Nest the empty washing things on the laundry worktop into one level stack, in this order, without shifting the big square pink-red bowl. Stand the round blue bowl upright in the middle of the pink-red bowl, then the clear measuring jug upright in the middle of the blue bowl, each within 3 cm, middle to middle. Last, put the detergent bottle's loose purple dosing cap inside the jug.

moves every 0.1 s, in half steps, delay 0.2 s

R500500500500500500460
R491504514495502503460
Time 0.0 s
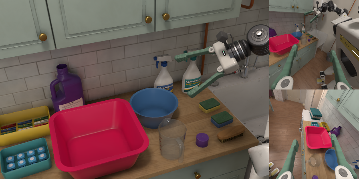C535 R538633459413549505480457588124e679609437 L494639337551531580584503445124e451670224

R477510535487508509460
R460522555480512511500
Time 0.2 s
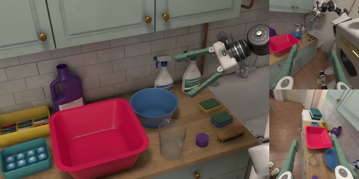C535 R538633459413549505481457588124e679609437 L494639337551531580584503445124e451670224

R450532566473514513460
R443542568469516512460
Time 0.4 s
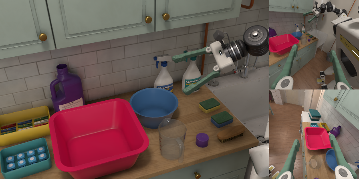C535 R535635464411546505485462591109e678611440 L495639337551531580584503446124e452670224

R445552565467516505460
R448566555467514498462
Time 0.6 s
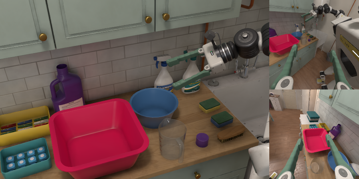C535 R529639471410543504491472596084e674614447 L494639337551531580584503446124e452670224

R452584546469512491500
R457596537474508484500
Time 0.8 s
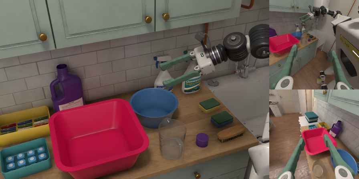C535 R523645478410543504496484599068e669617454 L495639337551531580584503446124e451670224

R461600532477506480500
R465600525480504475500
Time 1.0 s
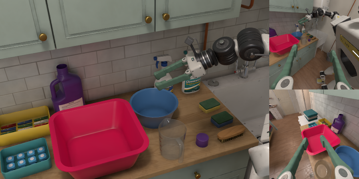C535 R518654483412547502500495600046e663621460 L494639337551531580584503446124e451670224

R469598520485504473500
R474598517490502472500
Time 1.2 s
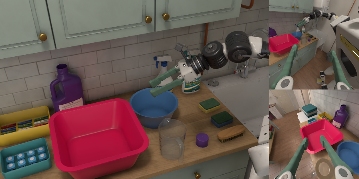C535 R514665486416554499501504600046e655625467 L494639337551531580584503446124e451670224

R479598514493502469500e399608544
R484596512498500466500e393590534
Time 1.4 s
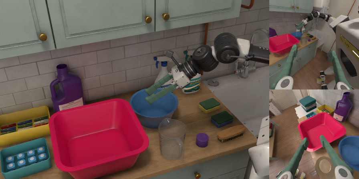C535 R511676488421562496502509600046e647634473 L494639337551531580584503446124e451670224

R486588510503498463500e394558526
R494586513505500462500e404530519
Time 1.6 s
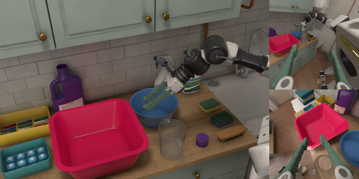C535 R509686489429570494504512599046e637645478 L495639337551531580584503446124e452670224

R501572517511500464500e416506514
R506562521515500465500e424494510
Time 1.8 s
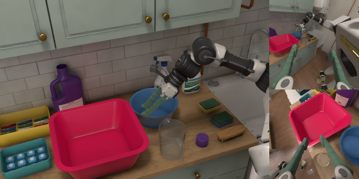C535 R508696491439579494504510599046e626652481 L494639337551531580584503446124e452670224

R510552522514500469500e437482508
R509542524515502473500e450468506
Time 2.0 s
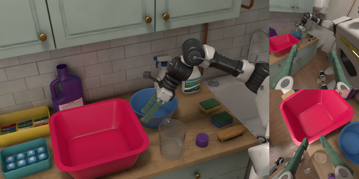C535 R508704493450586498505506600046e617653482 L494639337551531580584503446124e451670224

R513536527516502474500e457460504
R517532532518504474500e460456502
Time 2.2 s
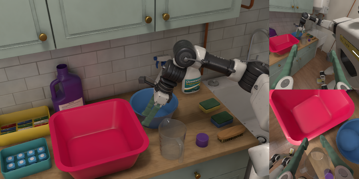C535 R509709495459591502505500600046e610652483 L494639337551531580584503446124e451670224

R520530537521504473500e454454501
R522528544523504472500e451454497
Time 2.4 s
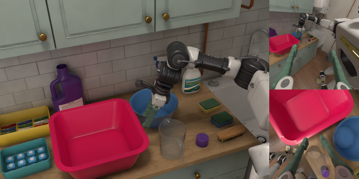C535 R510713498468594508505494600046e606647483 L494639337551531580584503445124e452670224

R523524549525504472500e449458495
R523520553529506473500e448460492
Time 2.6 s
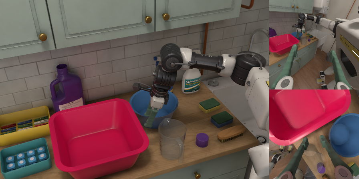C535 R512716502478596516506485599046e601643483 L495639337551531580584503445124e451670224

R524514551528508475500e450468491
R523508549527506479500e455470490
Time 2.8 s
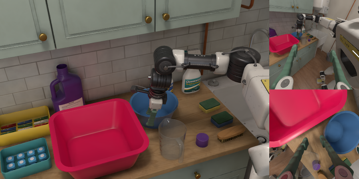C535 R515718508488596525505476597046e596638483 L494639337551531580584503445124e451670224

R519506539522504484500e465476491
R510502522511504491500e476492495
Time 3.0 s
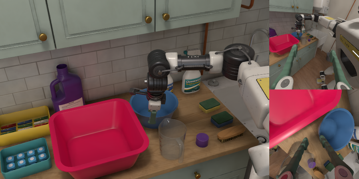C535 R517719513496594535506465594046e590634482 L494639337551531580584503445124e451670224

Re492498498
hold
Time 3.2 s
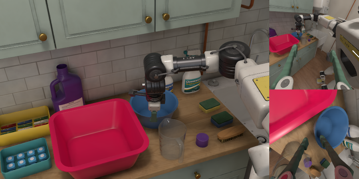C535 R519720517502591541505459591046e586632481 L494639337551531580584503445124e451670224

hold
hold
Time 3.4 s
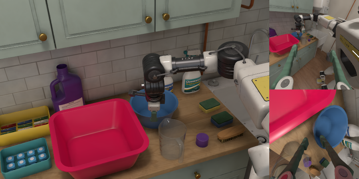C535 R519720518502591542505458591046e585632481 L494639337551531580584503445124e451670224

R503522511e500500500
R506546523e496496499
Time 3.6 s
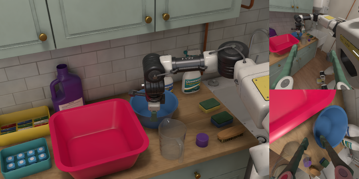C535 R519720518502591542505458591046e585631481 L495639337551531580584503445124e452670224

R506556527502498501500e496498499
R503552526502498501485
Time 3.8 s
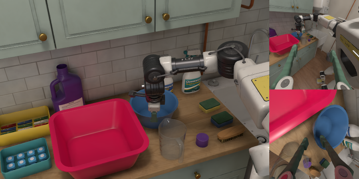C535 R520723519503591542505458591046e585631481 L494639337551531580584503446124e452670224

R502546521
R502538515
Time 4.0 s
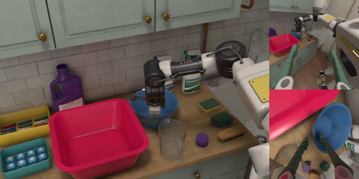C535 R520729522502591542505458590046e584631481 L494639337551531580584503445124e452670224

R501520509
hold
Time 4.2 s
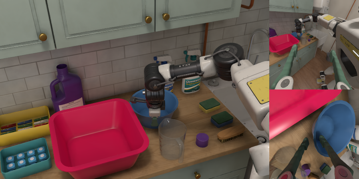C535 R521734524503591542504458591037e583633481 L494639337551531580584503445124e452670224

hold
R498498499500500500469
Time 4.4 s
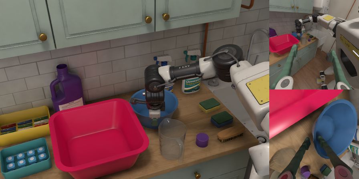C535 R521736525503591542504458590031e583635481 L494639337551531580584503445124e452670224

hold
R500500500
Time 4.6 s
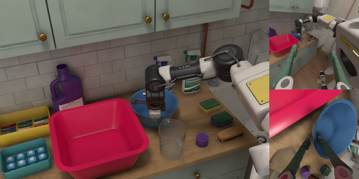C535 R521735525502591542504458590028e583635481 L495639337551531580584503445124e452670224

hold
hold
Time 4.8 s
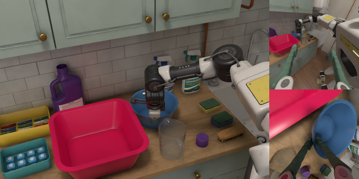C535 R520735525502591542505458590005e583635481 L494639337551531580584503445124e452670224

hold
R502496501
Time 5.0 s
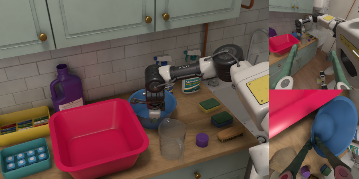C535 R521735525502591542505458590002e583635481 L494639337551531580584503445124e452670224

R510476503500500500500
R517448507
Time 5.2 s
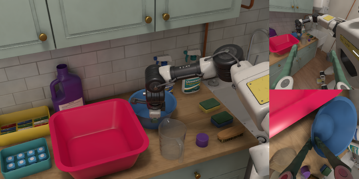C535 R521735525502591542505458591002e583635481 L495639337551531580584503445124e452670224

R519418508500496500500
R515396505500492500500
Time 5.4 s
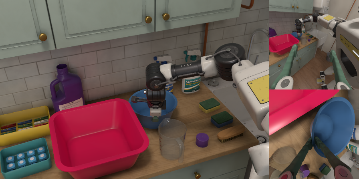C535 R522732525502591542504458591002e584634481 L494639337551531580584503445124e452670224

R504392501502480501500
R487398494504468501500e535448494 Le498500499
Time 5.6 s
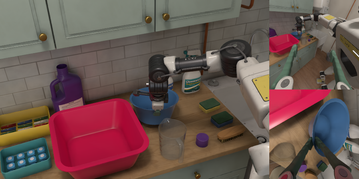C535 R524722526501591542503458591003e588631481 L494639337551531580584503445124e452670224

R475406486504464499500e526446491
R468412475502462499500e517456491
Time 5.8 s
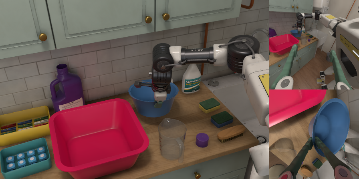C535 R524711526497591542495458591003e593626481 L495639337551531580584503445124e452670224

R456430459502462501500e511470493
R449450447502462501500e500478494
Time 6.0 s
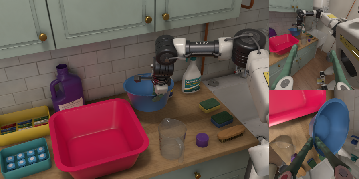C535 R521701524491590542482457588003e596620480 L495639337551531580584503445124e452670224

R440464436502462501500e494480494
R438478431502462501500e491486495
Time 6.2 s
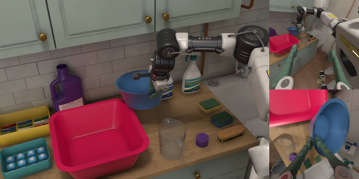C535 R516694519485590541470456585003e598617480 L495639337551531580584503445124e452670224

R437490426501462502500e487492496
R439496427501462502500e484496497
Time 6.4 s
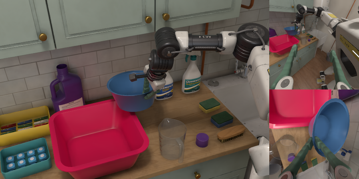C535 R510691512479590539458456579003e597615479 L495639337551531580584503445124e452670224

R439500427501460502500e478494495
R439502427501460502500
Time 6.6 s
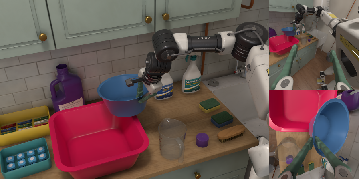C535 R503690504473589536447455572003e595614478 L494639337551531580584503445124e451670224

R441512427501462502500
R442524430501462502500
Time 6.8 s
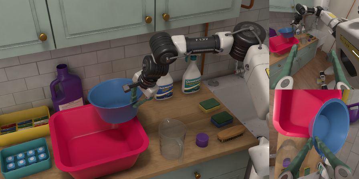C535 R496691496468589532437455563003e593613478 L495639337551531580584503445124e452670224

R452550439502466501500
R460568452501474502500
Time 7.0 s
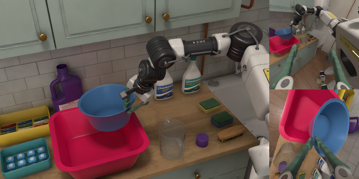C535 R490692489463589528429454553003e590613478 L494639337551531580584503445124e452670224

R477570472501484502500
R491558487
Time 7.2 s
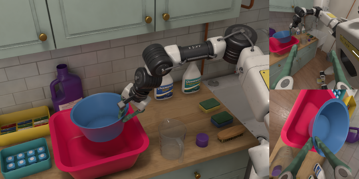C535 R485698482460589524423454544003e586615478 L494639337551531580584503445124e452670224

R499532496
R500510500499500502500
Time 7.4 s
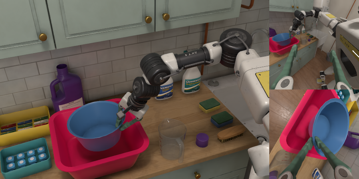C535 R482706480459588522421453540003e584619478 L494639337551531580584503445124e451670224

R500498500
hold
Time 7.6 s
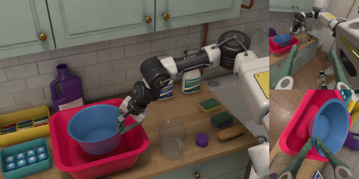C535 R482708480459588522421453540003e583621478 L494639337551531580584503445124e451670224

R502502501
R502522507503502505500
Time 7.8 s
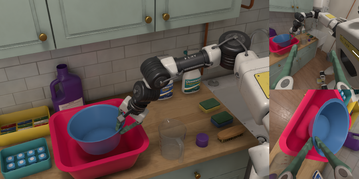C535 R482708479458588521421453540003e584621479 L494639337551531580584503445124e452670224

R501546511503502509500
R502572515505502512500
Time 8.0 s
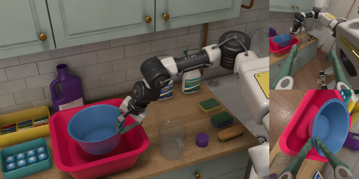C535 R482709480458588522422453540003e584621479 L494639337551531580584503445124e452670224

R502586515504502514500
R501582509
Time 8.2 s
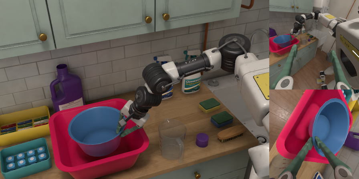C535 R482715481455586523424450540003e585624480 L494639337551531580584503445124e452670224

R499566502
R498546499501500502500
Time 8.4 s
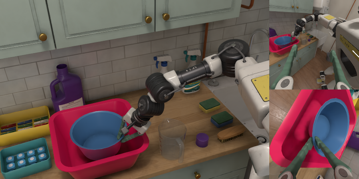C535 R483725483452584525426446540003e586630481 L494639337551531580584503446124e452670224

R501530498
R502514499
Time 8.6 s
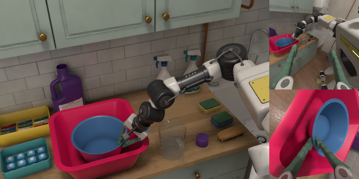C535 R483731483452584525426446540003e586634481 L494639337551531580584503445124e451670224

hold
R500500500
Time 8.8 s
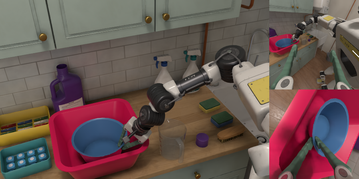C535 R483734483451584525426445540003e585636481 L494639337551531580584503445124e451670224

hold
hold
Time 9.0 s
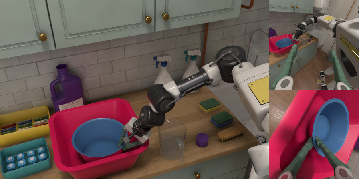C535 R483734483451584525427445540003e586636481 L495639337551531580584503445124e452670224

hold
R500500500500500500526
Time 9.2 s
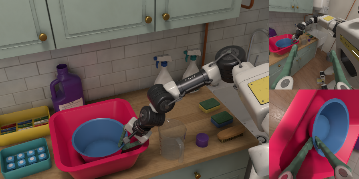C535 R483734483451584525426445540003e585636481 L494639337551531580584503445124e452670224

hold
hold
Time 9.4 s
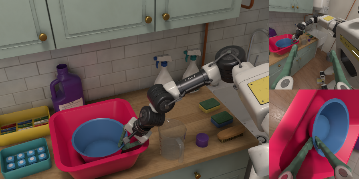C535 R483734483451584525426445540003e585636481 L494639337551531580584503445124e452670224

hold
hold
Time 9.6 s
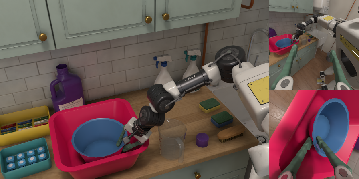C535 R483734483451584525426445540024e585636481 L494639337551531580584503445124e452670224

hold
R507488496
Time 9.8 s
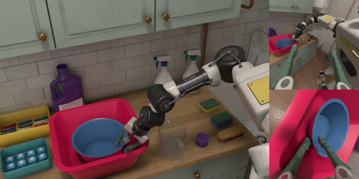C535 R483734483451584525426445540032e585636481 L494639337551531580584503445124e452670224

R520466489e522478503
R532444485499502502500e535470502
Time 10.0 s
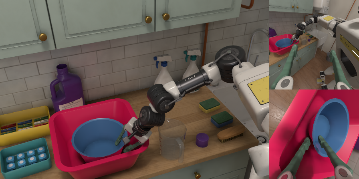C535 R483734482451584525426445540032e585636481 L494639337551531580584503445124e452670224

R541434481498508501500
R539440483495516503512
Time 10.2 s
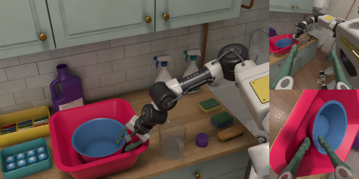C535 R485729481451583525427445540032e588634482 L494639337551531580584503445124e452670224

R526454489493526504500
R519470493490534505500
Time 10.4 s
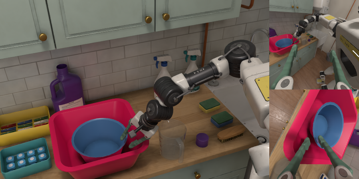C535 R490722479451583526429444543032e592631482 L495639337551531580584503445124e452670224

R516476495489536507500
R516478495489536507500
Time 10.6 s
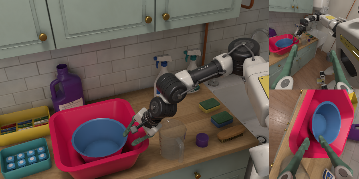C535 R493718478452583529435445552041e594629482 L495639337551531580584503445124e452670224

R516476495489536507500
R518476495489536507500e485474493
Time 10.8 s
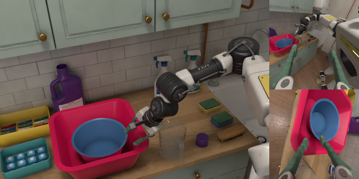C535 R494716477454583532445445563044e594628482 L494639337551531580584503445124e452670224

R518478495489538507500e481476494
R518478495489538507500e481480494
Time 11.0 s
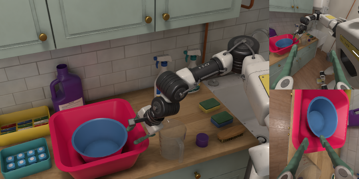C535 R496713477456583534455446572044e593627481 L495639337551531580584503445124e452670224

R518480495489536507500
R518480495489536507500e480470490
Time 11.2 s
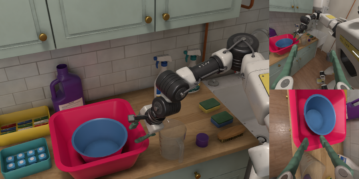C535 R498710476458583537467448579044e592624481 L494639337551531580584503445124e451670224

R520480496489538507500e477462487
R520478496489538507500e485460487
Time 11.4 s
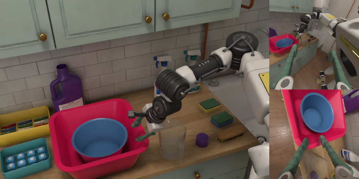C535 R500708476461583539480451585044e590622480 L494639337551531580584503445124e452670224

R521480494489536507500e486460485
R524484497490536505500e486464485
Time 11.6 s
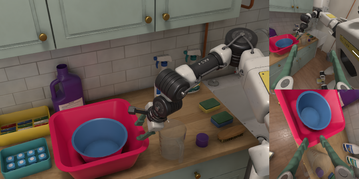C535 R502706475464584541494454588044e588619479 L495639337551531580584503445124e452670224

R521480498489536507500e490468486
R524482497489536507500e495470488
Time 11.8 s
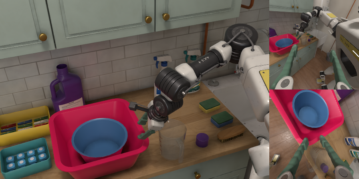C535 R505704475467584542507457590044e587615478 L494639337551531580584503445124e452670224

R524484497489536507500e495462484
R524486497489538507500e496468486
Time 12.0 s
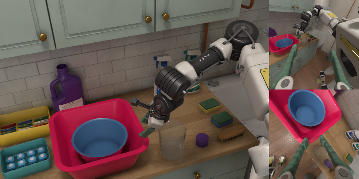C535 R507702474470585543520461590044e587611476 L494639337551531580584503445124e452670224

R526484497489538507500
R528488498489536507500
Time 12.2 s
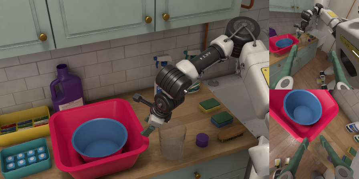C535 R510700474474586544533465588044e586607475 L494639337551531580584503445124e452670224

R527490500489536507500
R529494502489536507500
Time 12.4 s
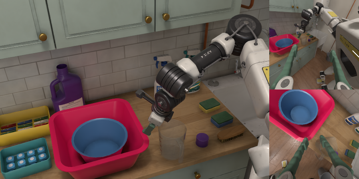C535 R513698474477587544546470584044e586605474 L494639337551531580584503445124e452670224

R529494502489536507500
R529500502489536507500
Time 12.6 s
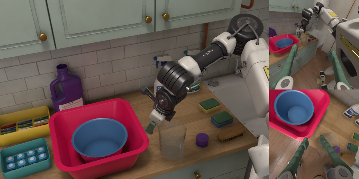C535 R516698474480588543558475578044e588605474 L495639337551531580584503445124e451670224

R525506506489536507500e510500501
R525512508489536507500e508500500
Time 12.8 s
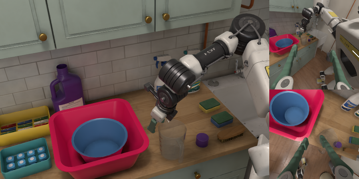C535 R519697474483589542568480570044e589605474 L494639337551531580584503445124e451670224

R520516510489536507500
R515526511489536507500
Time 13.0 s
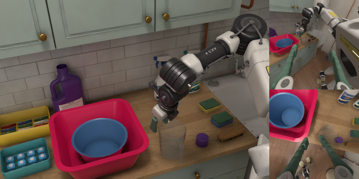C535 R522698475486590540578485561044e591605475 L494639337551531580584503445124e452670224

R513534512490536505500
R508538515492528506500
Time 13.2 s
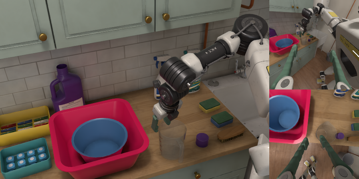C535 R524700476489592538586489550044e592606475 L495639337551531580584503445124e452670224

R503544518496516505500
R502536515499508502500
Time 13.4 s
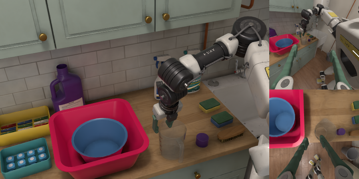C535 R525704477492593536592493539044e592608476 L494639337551531580584503445124e452670224

R502518507
hold
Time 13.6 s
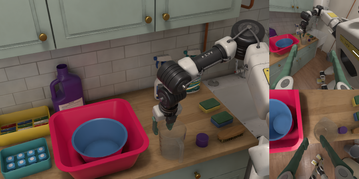C535 R525709479492593535594494535044e592611477 L494639337551531580584503446124e452670224

R498500499
hold
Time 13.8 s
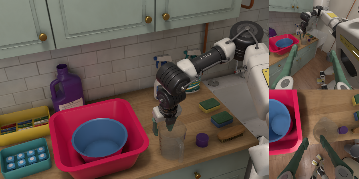C535 R525710480493593536594494534044e591612478 L494639337551531580584503445124e452670224

R498514506
R496536513
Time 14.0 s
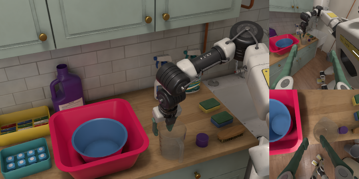C535 R525710480493593536594494534044e591612478 L494639337551531580584503445124e452670224

R494554519499500502500e498524508
R495558524e498526508
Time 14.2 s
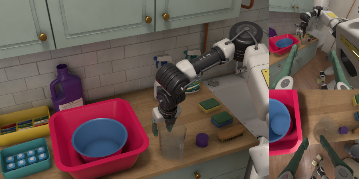C535 R525712480493593536594494534044e591613478 L495639337551531580584503445124e452670224

R495552522500500500484e492526506
R497544516e493520504
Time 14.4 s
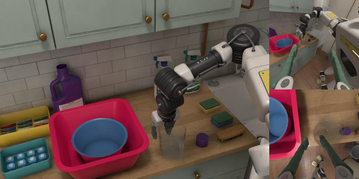C535 R524718483492593535594495534044e590615478 L494639337551531580584503445124e452670224

R497530510
R496510505
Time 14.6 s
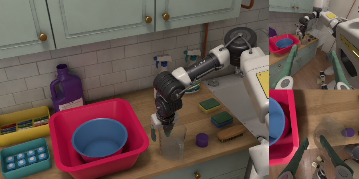C535 R524724485493593535594494534044e589618479 L494639337551531580584503446124e452670224

hold
hold
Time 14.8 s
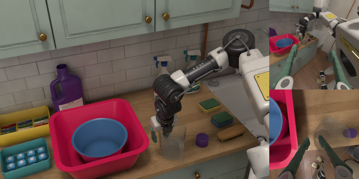C535 R523726486493593535594494534029e589620479 L494639337551531580584503445124e451670225

R502500501500500500472
hold
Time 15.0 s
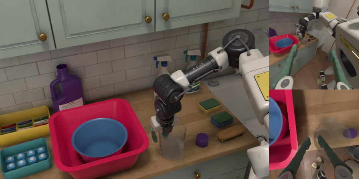C535 R523726486493593535594494534028e588620479 L495639337551531580584503445124e451670225

R500500500
hold
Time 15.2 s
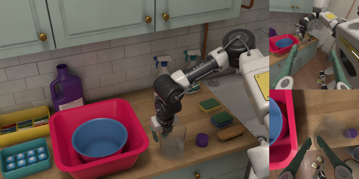C535 R523726486493593535594494534015e589620479 L494639337551531580584503445124e451670225

hold
hold
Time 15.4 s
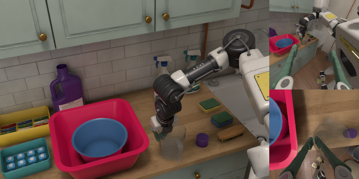C535 R523726486493593535594494534004e589620479 L494639337551531580584503445124e451670224

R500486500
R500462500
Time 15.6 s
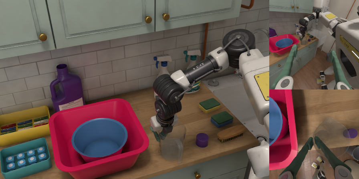C535 R523726486493593535594494534004e589620479 L494639337551531580584503445124e451670224

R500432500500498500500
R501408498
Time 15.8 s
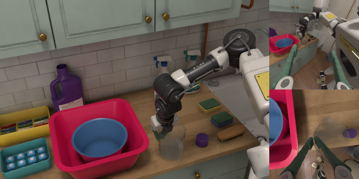C535 R523724486492593535594495534004e589620479 L494639337551531580584503445124e451670224

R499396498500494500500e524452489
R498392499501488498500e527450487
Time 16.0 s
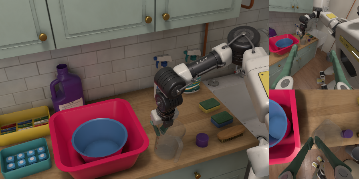C535 R523716486492593535594495535006e592617479 L494639337551531580584503445124e451670225

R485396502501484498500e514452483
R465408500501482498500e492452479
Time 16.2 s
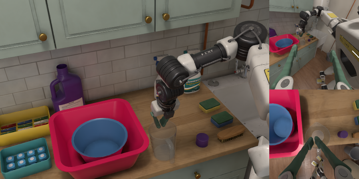C535 R523704486490593535592495538001e594613478 L495639337551531580584504445124e451670224

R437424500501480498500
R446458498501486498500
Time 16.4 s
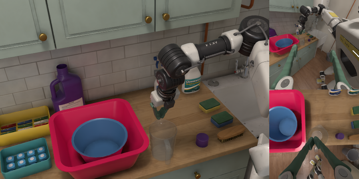C535 R521694486489593535590495544000e597607476 L495639337551531580584503445124e452670224

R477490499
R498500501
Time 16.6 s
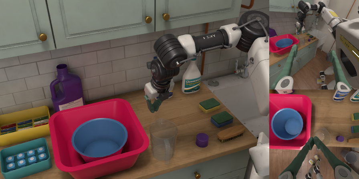C535 R514686486487593534586494550000e594602474 L495639337551531580584503445124e452670224

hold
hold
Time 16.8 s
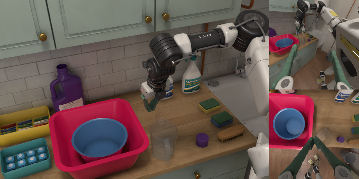C535 R513686485487593534586494551000e592601473 L494639337551531580584503445124e452670224

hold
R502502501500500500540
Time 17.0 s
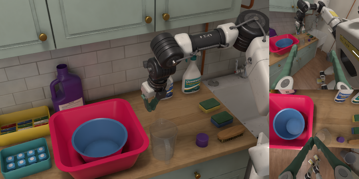C535 R513686486487593534586494551000e592601473 L495639337551531580584503445124e452670224

R519518508499496502540
R539536516499490504540
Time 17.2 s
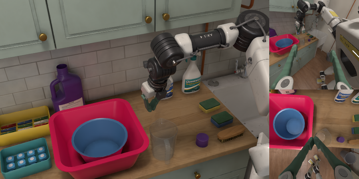C535 R513686486487593534586494551000e592601473 L494639337551531580584503445124e452670224

R559552526500482506540e590550526
R568560529499478510534e614570524
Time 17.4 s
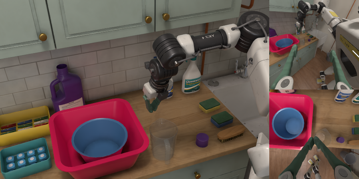C535 R516688487485593533585495552005e594603474 L494639337551531580584503445124e452670224

R567562527498476512500e626590520
R564560524499474510500
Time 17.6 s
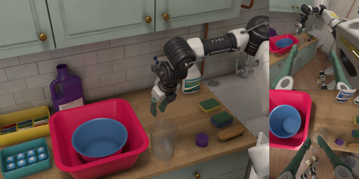C535 R522694490481593532581497559031e603608477 L494639337551531580584503445124e452670224

R558562524501474511500
R551574526499478510500
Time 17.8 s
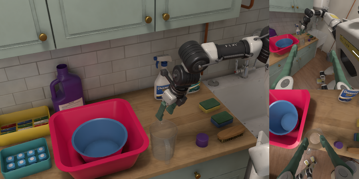C535 R530701492474592529575501566045e616618479 L495639337551531580584503445124e452670224

R537578528500482508500 L500500500
R513572525501490504500
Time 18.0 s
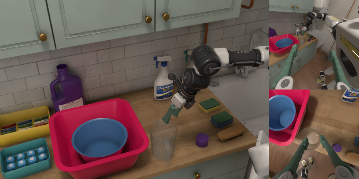C535 R536708495468591527569503572045e629629479 L494639337551531580584503445124e452670224

R490560520501496502484
R481548513e484500504
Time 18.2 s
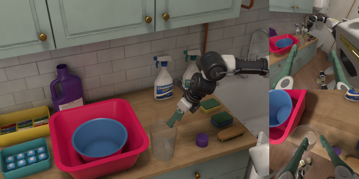C535 R539716498464590524564505576045e638639477 L495639337551531580584503446124e452670224

R485534508e484504505 Le499502502
R493518504e491504501
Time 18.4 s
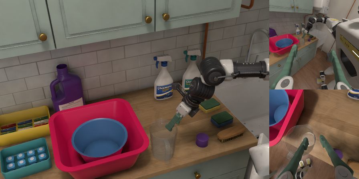C535 R537723500463590524564505577045e638641477 L495639337551531580584503445124e452670224

Re495500503
hold
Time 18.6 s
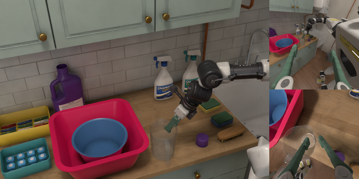C535 R536725501463590525564505577030e637641478 L494639337551531580584503445124e451670224

R498498499500500500472
hold
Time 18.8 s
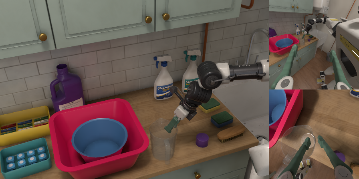C535 R536726501463590524564505577029e636641478 L495639337551531580584503445124e451670224

hold
hold
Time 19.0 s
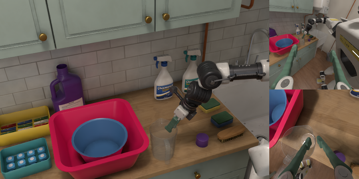C535 R536726501463590524564505577015e636641478 L494639337551531580584503445124e451670224

hold
hold
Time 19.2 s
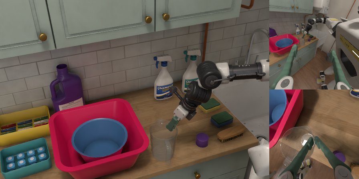C535 R536726501463590524564505577004e636641478 L494639337551531580584503445124e451670224

R502492501
R506470502
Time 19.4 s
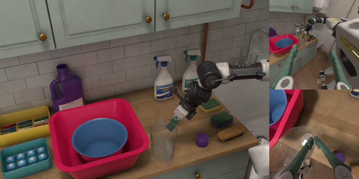C535 R536726501463590524564505577004e636641478 L494639337551531580584503445124e451670224

R510446503499500502500
R510420503497500503500
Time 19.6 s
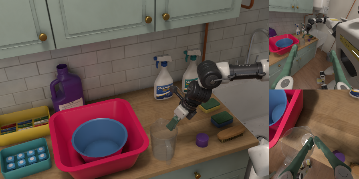C535 R536725501463590524564505577004e636641478 L494639337551531580584503445124e451670224

R508402502496500507500
R498394499493500508500
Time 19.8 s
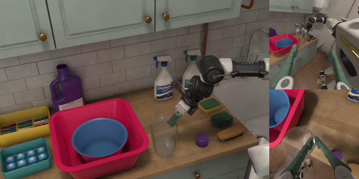C535 R537718501463590524564506577004e638641477 L494639337551531580584503445124e451670224

R486396498493498510500
R467400498493498510500
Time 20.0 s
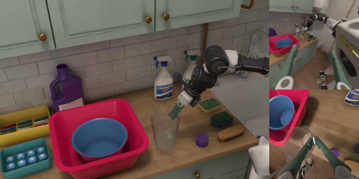C535 R538707501460589523563509577004e640641477 L495639337551531580584503445124e451670224

R445412502493498508500
R423434506496498505500
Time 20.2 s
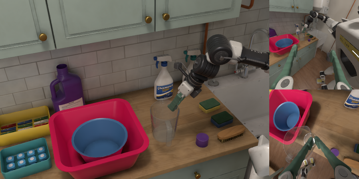C535 R536696501456588520562514577004e640640477 L495639337551531580584503445124e451670224

R406456507497498503500
R397476508499498504500
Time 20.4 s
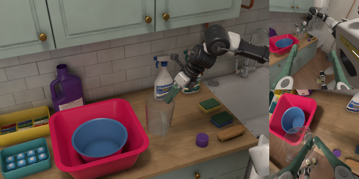C535 R530687501454587517561517577004e636636478 L495639337551531580584503445124e451670224

R395490510499498504500e416454508
R396498512
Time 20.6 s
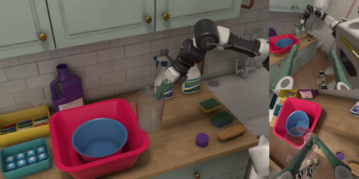C535 R519683502454587516560518578004e627630480 L494639337551531580584503445124e451670224

R396498512501498502500
R395500510502496501500
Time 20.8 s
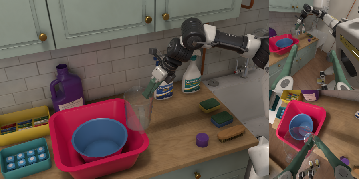C535 R508683503453587515560519578004e617625481 L494639337551531580584503445124e451670224

R394500512502496499500
R396504512503498497500e389474481
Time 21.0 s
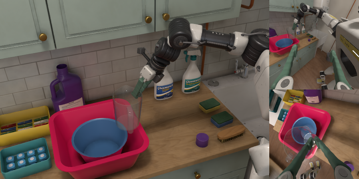C535 R496683505453587515559519579004e607621481 L495639337551531580584503446124e452670224

R400512513506498495500e385478473
R409524512509498492500
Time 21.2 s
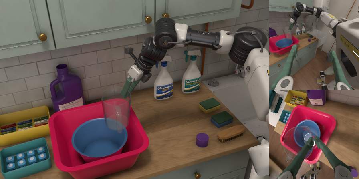C535 R485683506454587514558518580004e595618480 L494639337551531580584503446124e452670224

R424538508509500492500
R454548507506500494500
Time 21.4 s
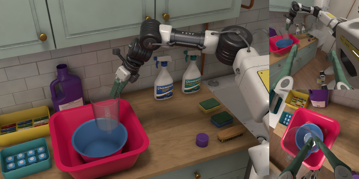C535 R474685507456588515558515580004e582616477 L494639337551531580584503446124e452670224

R481540507
R499522504
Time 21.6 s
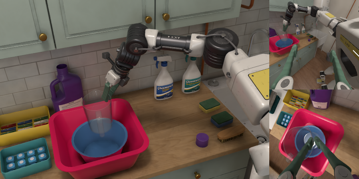C535 R467689507459589518558511581004e571616473 L494639337551531580584503446124e452670224

R504506501
hold
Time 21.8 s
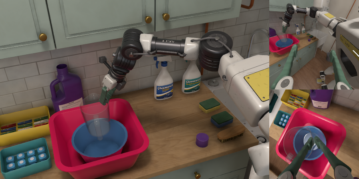C535 R465694508460590519558509581004e567618472 L494639337551531580584503446124e452670224

hold
R500520500498500501500
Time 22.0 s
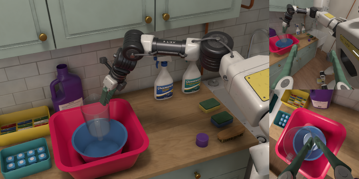C535 R466694508459589519558510581004e567618472 L495639337551531580584503446124e452670224

R501544502495500503500
R503568503491500503500
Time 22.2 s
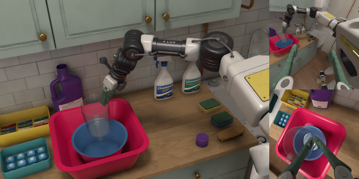C535 R465694508459589519558510581004e567618473 L494639337551531580584503445124e452670224

R501578502488500505500
R502586501491500503500
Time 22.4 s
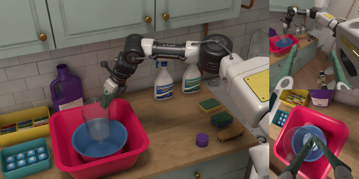C535 R466700508458589517558512581004e568621473 L494639337551531580584503445124e452670224

R500582500493500502500
R500566500
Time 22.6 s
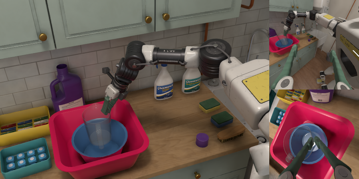C535 R466709508457590513558516580004e568626475 L495639337551531580584503445124e452670224

R501548498
R502532499
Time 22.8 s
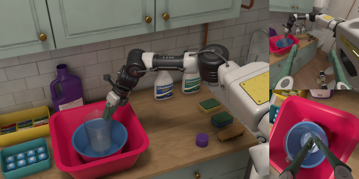C535 R466718509457590511558518580004e568631475 L494639337551531580584503445124e452670224

R501524498
R500512500
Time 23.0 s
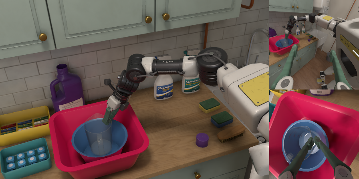C535 R466722508457590511558518580004e567634476 L494639337551531580584503445124e452670224

hold
hold
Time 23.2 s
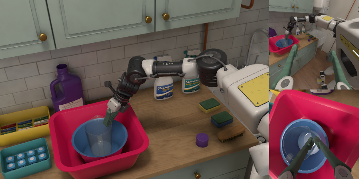C535 R466724508457589511558518580004e567636476 L495639337551531580584503445124e452670224

hold
R500500500
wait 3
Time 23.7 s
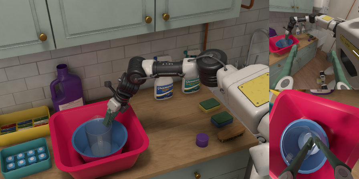C535 R466724508457589511558518580004e567636476 L494639337551531580584503445124e452670224

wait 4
R500500500500500500524
hold
hold
hold
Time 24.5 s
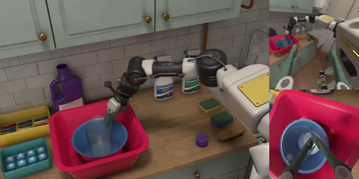C535 R466724508457590511557518580004e567636476 L494639337551531580584503445124e452670224

hold
hold
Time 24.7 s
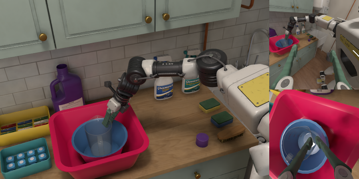C535 R466724508457590511558518580017e567636476 L494639337551531580584503445124e452670224

hold
R507486498
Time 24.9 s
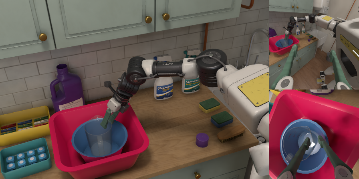C535 R466724508457590511558518580030e567636476 L494639337551531580584503445124e452670224

R520464496500500500540
R538440491497500503540
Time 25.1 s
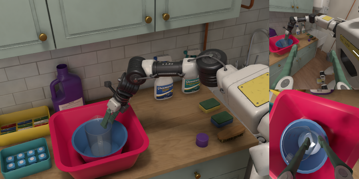C535 R466724508457590511557518580030e567636476 L494639337551531580584503445124e452670224

R557424486493502510540
R576428484487504515540
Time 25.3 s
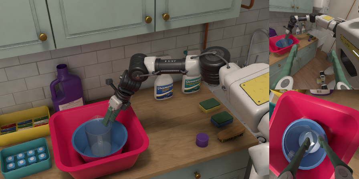C535 R468719508457589511557518580034e570634477 L494639337551531580584503445124e452670224

R593444482485504516528
R603464484485506514500
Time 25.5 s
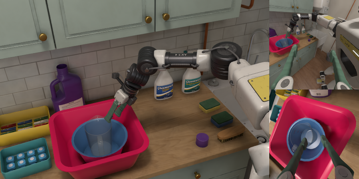C535 R475711506452588509557523579060e579631479 L494639337551531580584503445124e452670224

R608478483488510511500
R610490481492510506500
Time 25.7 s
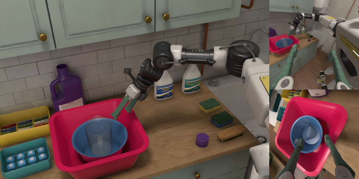C535 R486706504447585505557531576081e594631482 L494639337551531580584503445124e452670224

R612496482496510499500
R614500483497510495500
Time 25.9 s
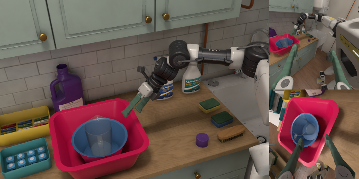C535 R497704502445583505559535572081e609634483 L494639337551531580584503445124e452670224

R614502483500510494500
R614504483500510492500
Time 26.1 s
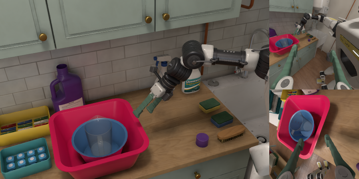C535 R509703500445583507562535570081e621636482 L495639337551531580584503445124e452670224

R613504485500510492500
R613504485500510492500
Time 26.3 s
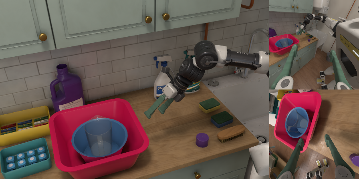C535 R521703499447584509565534568081e632639479 L494639337551531580584503445124e452670224

R613504485500510492500e581538460 Le499500502
R614504483500512492500e576540458
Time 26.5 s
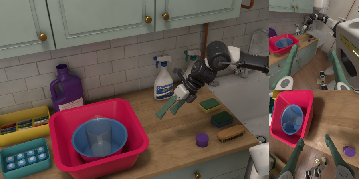C535 R533704497450586512569532565081e641641476 L494639337551531580584503445124e452670224

R618506484504512489500e574528456
R619514486507510483500e568506454
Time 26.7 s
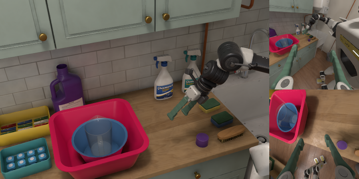C535 R545704495452586514572530563081e650645472 L494639337551531580584503445124e452670224

R614524491511510478500e557484457
R597536498513510477500e546470466
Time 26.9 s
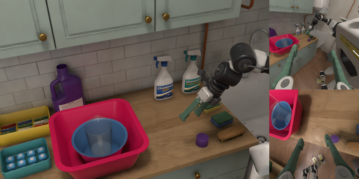C535 R558705493456588518576526560081e658649467 L495639337551531580584503445124e452670224

R577554507516506476500
R550558515515504479500
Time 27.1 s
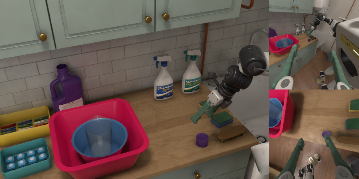C535 R570707493464590524580517558081e665647462 L495639337551531580584504445124e452669224

R523554520510502486500e489482507
R506544514505500491500e486482512
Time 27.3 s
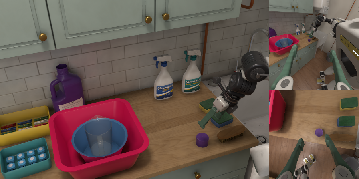C535 R577713494472591530582507557081e668645459 L494639337551531580584503445124e452670224

R500522506e491492508
R499504502502500499500e497498503
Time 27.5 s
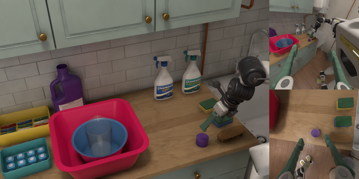C535 R579719496476591532582501557081e668643459 L495639337551531580584503445124e452670224

hold
hold
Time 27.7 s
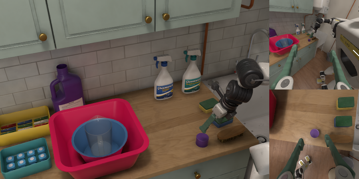C535 R579721496477592533582500557081e667642460 L494639337551531580584503445124e452670224

R496502501499500502500e498486499 L499506502e497504497
R473492515503500509500e497468497 L498522501e496514493
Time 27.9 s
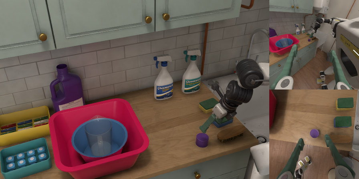C535 R579721496477591534582500557081e667642460 L494639337551531580584503445124e452670224

R460492521506500514500e495462494 L498538501499500498500e493530489
R468508515507500512500e493460489 L498546499e493538489
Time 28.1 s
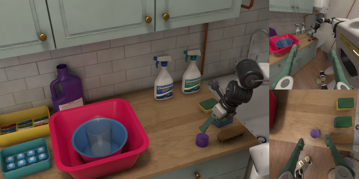C535 R578721496476591534582501557081e667641460 L494640337551531580584503445124e452670224

R491534501503500505500e487456488 L501546498e493540489
R513552491499500498500e479448487 L502534499e492534493
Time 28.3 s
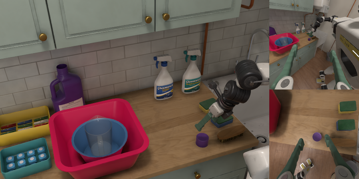C535 R573721499472589536582503557081e666637460 L494645338551531580584502445124e451673223

R532560483495500490500e467440492 L502520499501500502500e492522498
R534546483493500488500e468442496 L502504499e497506497
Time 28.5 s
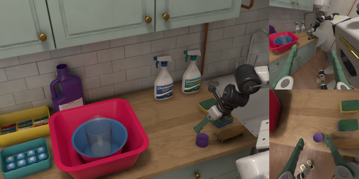C535 R573725499471589536582503557081e664633459 L494650337551531580584502445124e451677221

R522520490e482466499
R507506496e496490499 L500500500
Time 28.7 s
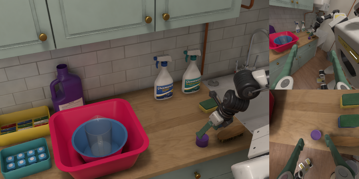C535 R577731497476591534582501557081e661627459 L494652337551531580584503446124e450680221

hold
hold
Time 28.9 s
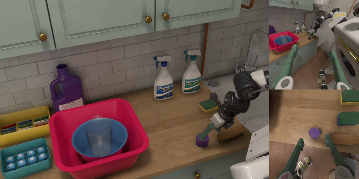C535 R578733496477591534582500557081e658622458 L494651337551532580584503446124e449679221

R495524509
R490548518
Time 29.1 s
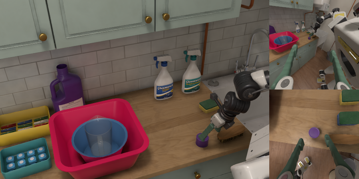C535 R579733496477591533582500557081e658622458 L495651337551532580584503446124e449680221

R487562523
R487558523500498500491
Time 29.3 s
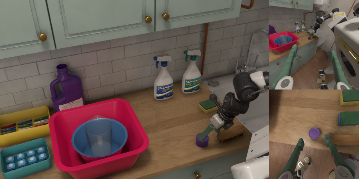C535 R578736497477591533582500557081e658623459 L495651337551531580584503446124e450680221

R490548518
R492536512
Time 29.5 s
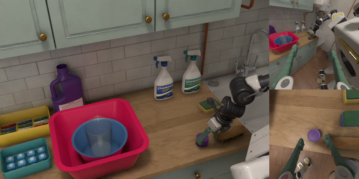C535 R576743500477592533582500557081e656628463 L494651337551532580584503446124e449680221

R496520505
hold
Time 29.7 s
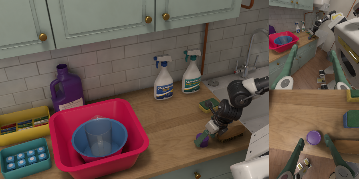C535 R575747502477592533582500557074e654631466 L494651337551532580584503446124e449680221

R499500502
R500500500500502500479
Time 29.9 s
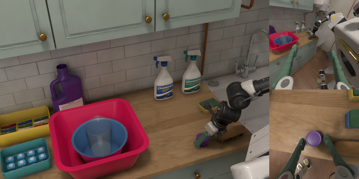C535 R575749502477592533582500557072e653633467 L494651337551532580584503446124e449680221

hold
hold
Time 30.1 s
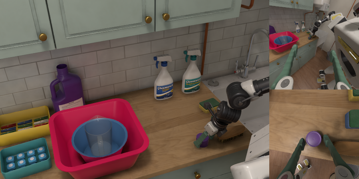C535 R575749502477592533582500557070e653633467 L494651337551531580584503446124e450680221

hold
R498496501
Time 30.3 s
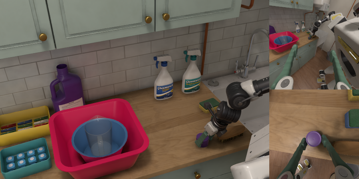C535 R575749502477592533582500557056e653633467 L494651337551531580584503446124e449680221

R494474500500500500493
R487448500
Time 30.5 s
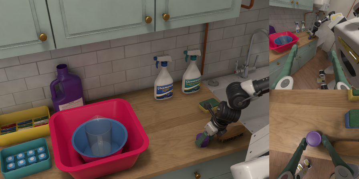C535 R575749502477592533582500557056e653633467 L494651337551531580584503446124e449680221

R480424498500498508504
R471408498499498518500e537460461
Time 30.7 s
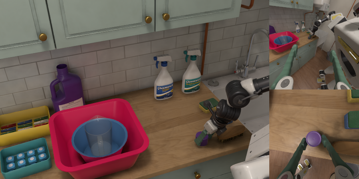C535 R574745502477591533582500557056e653633467 L494651337551532580584503445124e449680221

R461400498498496529500e546462451
R451400497498494533500e544472453
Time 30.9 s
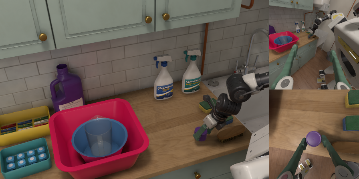C535 R571737502473590533582503557056e654629464 L494651337551531580584503445124e449680221

R436408497499492531500
R421418497501490525500
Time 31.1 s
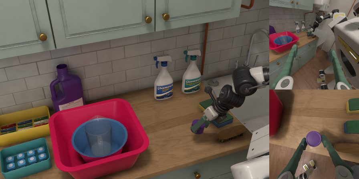C535 R567726502463587532580513558056e659625460 L494651337551531580584503445124e450679221

R409432497502490515500
R403446497502490507500
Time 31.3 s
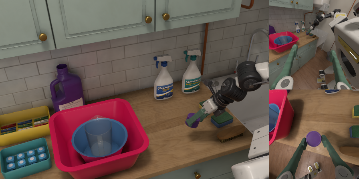C535 R560716501453583531577521561056e662624456 L495651337551531580584503445124e450680221

R403462497501492502500
R404474498502492501500
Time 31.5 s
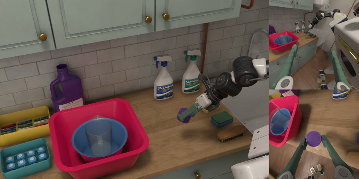C535 R550709501448580529573524564056e661625458 L495651337551531580584503445124e450680221

R417484498502492499500
R436492497
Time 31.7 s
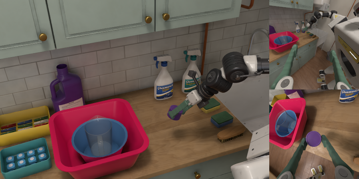C535 R539705501447580528571524566056e655630464 L494651337551532580584503446124e450679221

R450496499502496501500
R454498499e432612538
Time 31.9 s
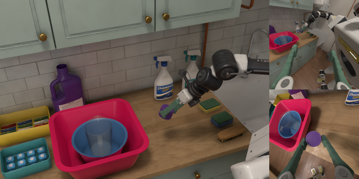C535 R531704500447580527569523568056e647639472 L494651337551532580584503446124e450679221

R453500498502496501500e424606531
R449500497502496499500e417578525
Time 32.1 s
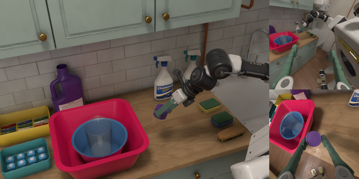C535 R526703500446580526568523569056e641648476 L494651337551532580584503446124e450679221

R449500497502496499500e430540518
R449496497502496499500e443514514
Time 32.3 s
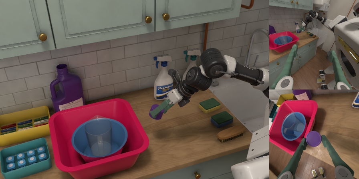C535 R521704500445580526567523571056e633660479 L495651337551532580584503446124e449680221

R451498497502496501500e451504510
R442498497502496501500e443500510
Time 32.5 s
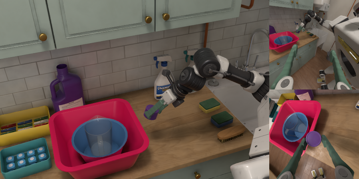C535 R515703500445580525566522572056e625665482 L494651337551532580584503446124e449679221

R421500497502494501500e426498511
R401500495502492499500e411492510
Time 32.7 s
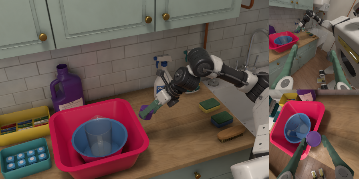C535 R510703499445580525565522573056e620665483 L494651337551531580584503446124e450679221

R391498494503490497500e396482506
R389498495503490490500e383468500
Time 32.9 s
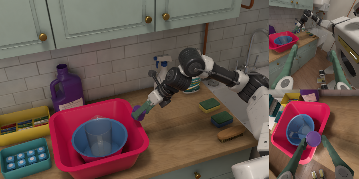C535 R501703499445580524563522575056e612665484 L495651337551532580584503446124e450680221

R395500495503492484500e373454490
R401500495505494478500e370436479
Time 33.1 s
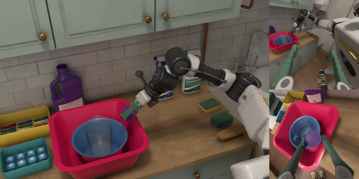C535 R489703498446581522560520577056e601664485 L494651337551532580584503446124e450679221

R413502496503494476500e376426468
R426504496503496476500e379428459
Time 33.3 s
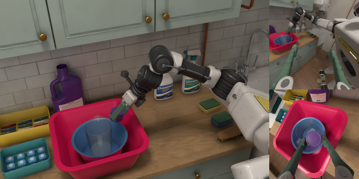C535 R478703498451584521559515579056e587659484 L495651337551532580584503446124e450679221

R434506497503498478500e384436450
R444512498504500480500e402450445
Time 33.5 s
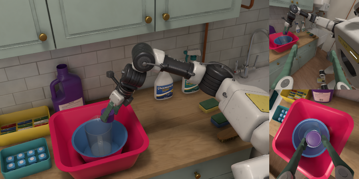C535 R469703498458589520558509581056e573651481 L494651337551532580584503446124e450679221

R454514499502500486500e421464451
R473512498
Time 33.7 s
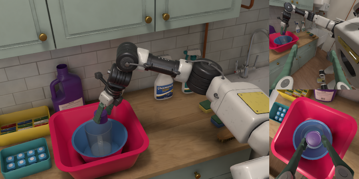C535 R462704497466592521558503581056e560644475 L494651337551532580584503446124e449680221

hold
hold
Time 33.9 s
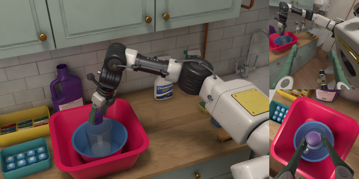C535 R457706497470593521558500581056e551639469 L494652337551532580584503445124e450679221

hold
hold
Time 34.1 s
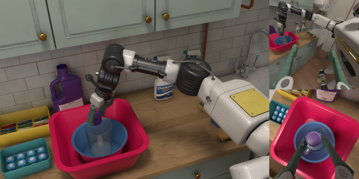C535 R457705497470593522558500581056e550639468 L494651337551531580584503446124e449680221

R498502499
R500514500
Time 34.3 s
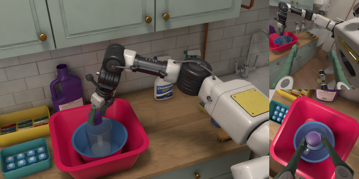C535 R457706497470593522558500581056e550639468 L495651337551532580584503446124e449680221

R502534501497500497500e492504500
R502554501494500492500e481504492
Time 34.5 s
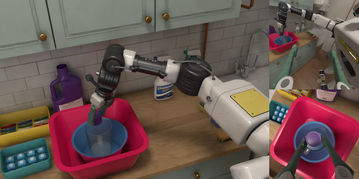C535 R457706497470593522558500581056e550639468 L494651337551531580584503446124e449680221

R500568500493500489500e470504480 Le501500498
R502580499491502487500e460512475
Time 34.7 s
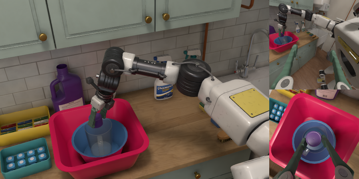C535 R457710497471594520558500581056e549640468 L495651337551531580584503446124e449680221

R498570499491500489500e457508468
R505586497490500484500e446530458
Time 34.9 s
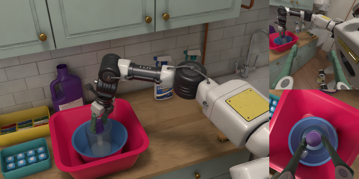C535 R457718497476595517558500581056e546641466 L494651337551531580584503446124e449680221

R502578499491500487500e439540452 Le500502500
R502570499493500489500e445542454
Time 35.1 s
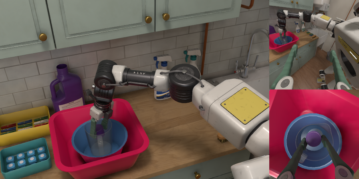C535 R458727497481597514559500581056e541642463 L494651337551532580584503446124e450679221

R498552501497502495500e466530467
R502552499
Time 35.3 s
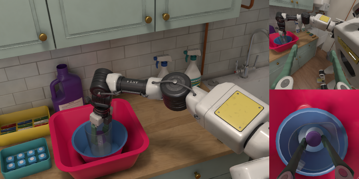C535 R458735497485598510559500581056e534647458 L494651337551531580584503446124e449680221

R500530500500500500500
R502520501
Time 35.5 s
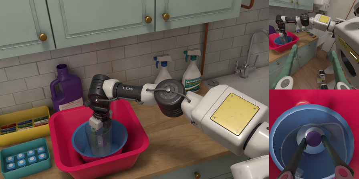C535 R458741497488599509559500581056e530650453 L494652337551532580584503445124e450680221

R499512502
hold
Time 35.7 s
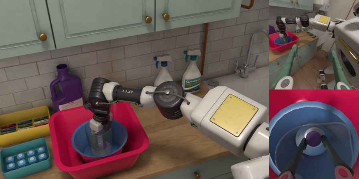C535 R458744497487599509559500581056e530652453 L494651337551531580584503446124e450680221

R500504500
hold
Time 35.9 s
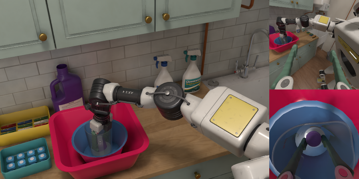C535 R458744497487599509559501581056e529653453 L495651337551532580584503446124e450680221

hold
R499502502
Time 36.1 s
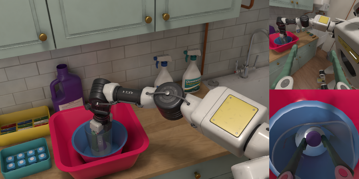C535 R458744497487599509559500581056e530653453 L495651337551531580584503446124e450680221

hold
hold
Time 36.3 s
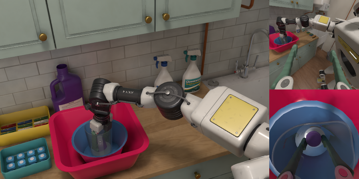C535 R458744497487599509559501581056e530653453 L495651337551531580584503445124e450680221

hold
R500502500500500500510
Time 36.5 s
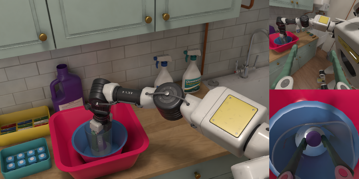C535 R458744497487599509559500581056e529653453 L495651337551531580584503445124e450680221

R500502500500500500507
hold
hold
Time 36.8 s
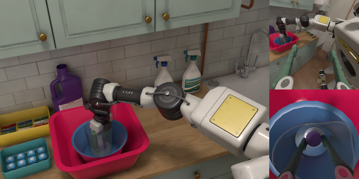C535 R458744497487599509559501581057e529653453 L495651337551531580584503445124e450680221

R500492500
R500470500
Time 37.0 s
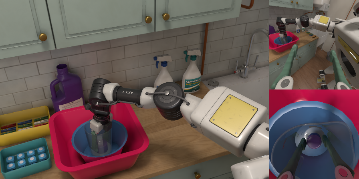C535 R458744497487599509559500581063e529653453 L494651337551531580584503445124e450680221

R498446499503500503500
R498424499506500508500
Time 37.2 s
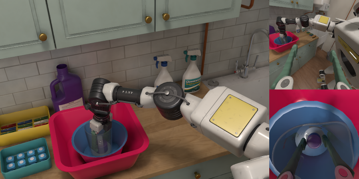C535 R458743497487599509559500581063e529653453 L494651337551531580584503445124e450680221

R500408500509500511500
R499398502510500516500
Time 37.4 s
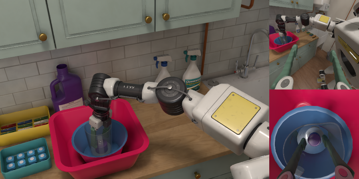C535 R458737497486598511559500581063e531649455 L494651337551531580584503445124e450680221

R498396499512500516500
R500398500512500516500
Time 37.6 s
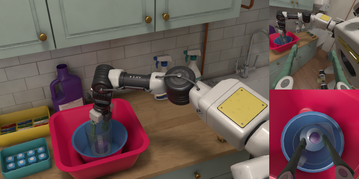C535 R458726497481597514559500581063e538642460 L494651337551531580584503445124e450680221

R506408494510500516540e559452526
R527424479509500513540
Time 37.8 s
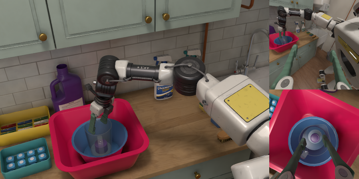C535 R457715497475595519559500581063e545636464 L495651337551531580584503445124e450680221

R549438463507500511540e584460532
R570456448505500506540e585452524
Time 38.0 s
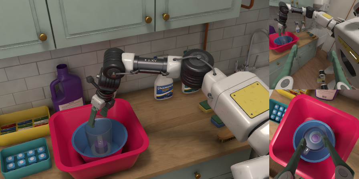C535 R458705496469593523559500581066e551631467 L494651337551531580584503445124e450680221

R579468440499500502539e579448514
R581478439e572462512
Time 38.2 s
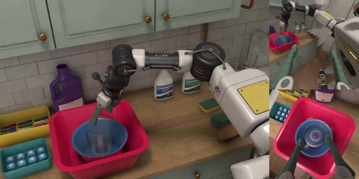C535 R465699491466590525559500581092e560627471 L494652337551531580584503445124e450680221

R576486444e560478510
R560490455
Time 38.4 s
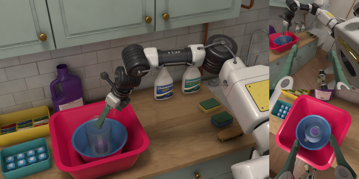C535 R473696485465590526559500581120e569621473 L495651337551531580584503445124e450680221

R540494471
R519498485
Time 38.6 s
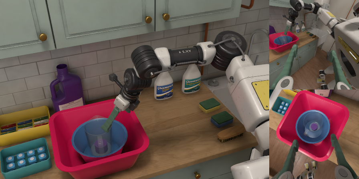C535 R481694479465590526559500581124e577619474 L495651337551531580584503445124e450680221

hold
R500502500
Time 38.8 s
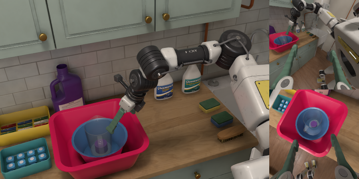C535 R485693476465590525559500581124e580618475 L495651337551531580584503445124e450680221

hold
hold
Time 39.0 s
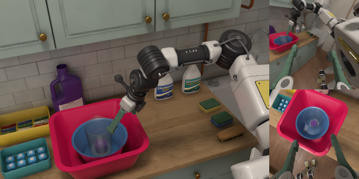C535 R485693476465590525559500581124e580618475 L494651337551531580584503445124e450680221

hold
hold
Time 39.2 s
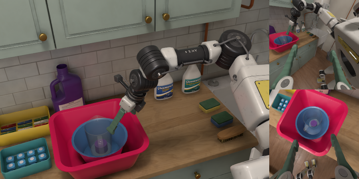C535 R485694476466591525559500581124e580618475 L494651337551531580584503445124e450680221

hold
hold
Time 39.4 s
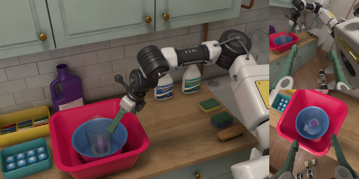C535 R485694476466591525559500581124e580618475 L495651337551531580584503445124e450680221

hold
hold
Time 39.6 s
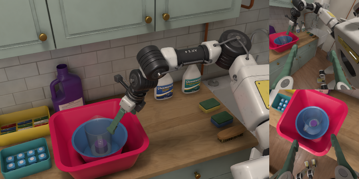C535 R485694476466591525559500581124e580618475 L494651337551531580584503445124e450680221

hold
hold
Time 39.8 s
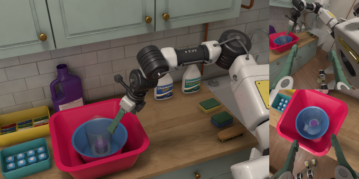C535 R485694476466591525559500581124e580618475 L494651337551531580584503445124e450680221

hold
hold
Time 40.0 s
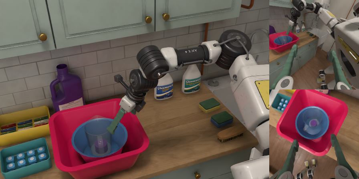C535 R485694476466591525559500581124e580618475 L495651337551531580584503445124e450680221

done
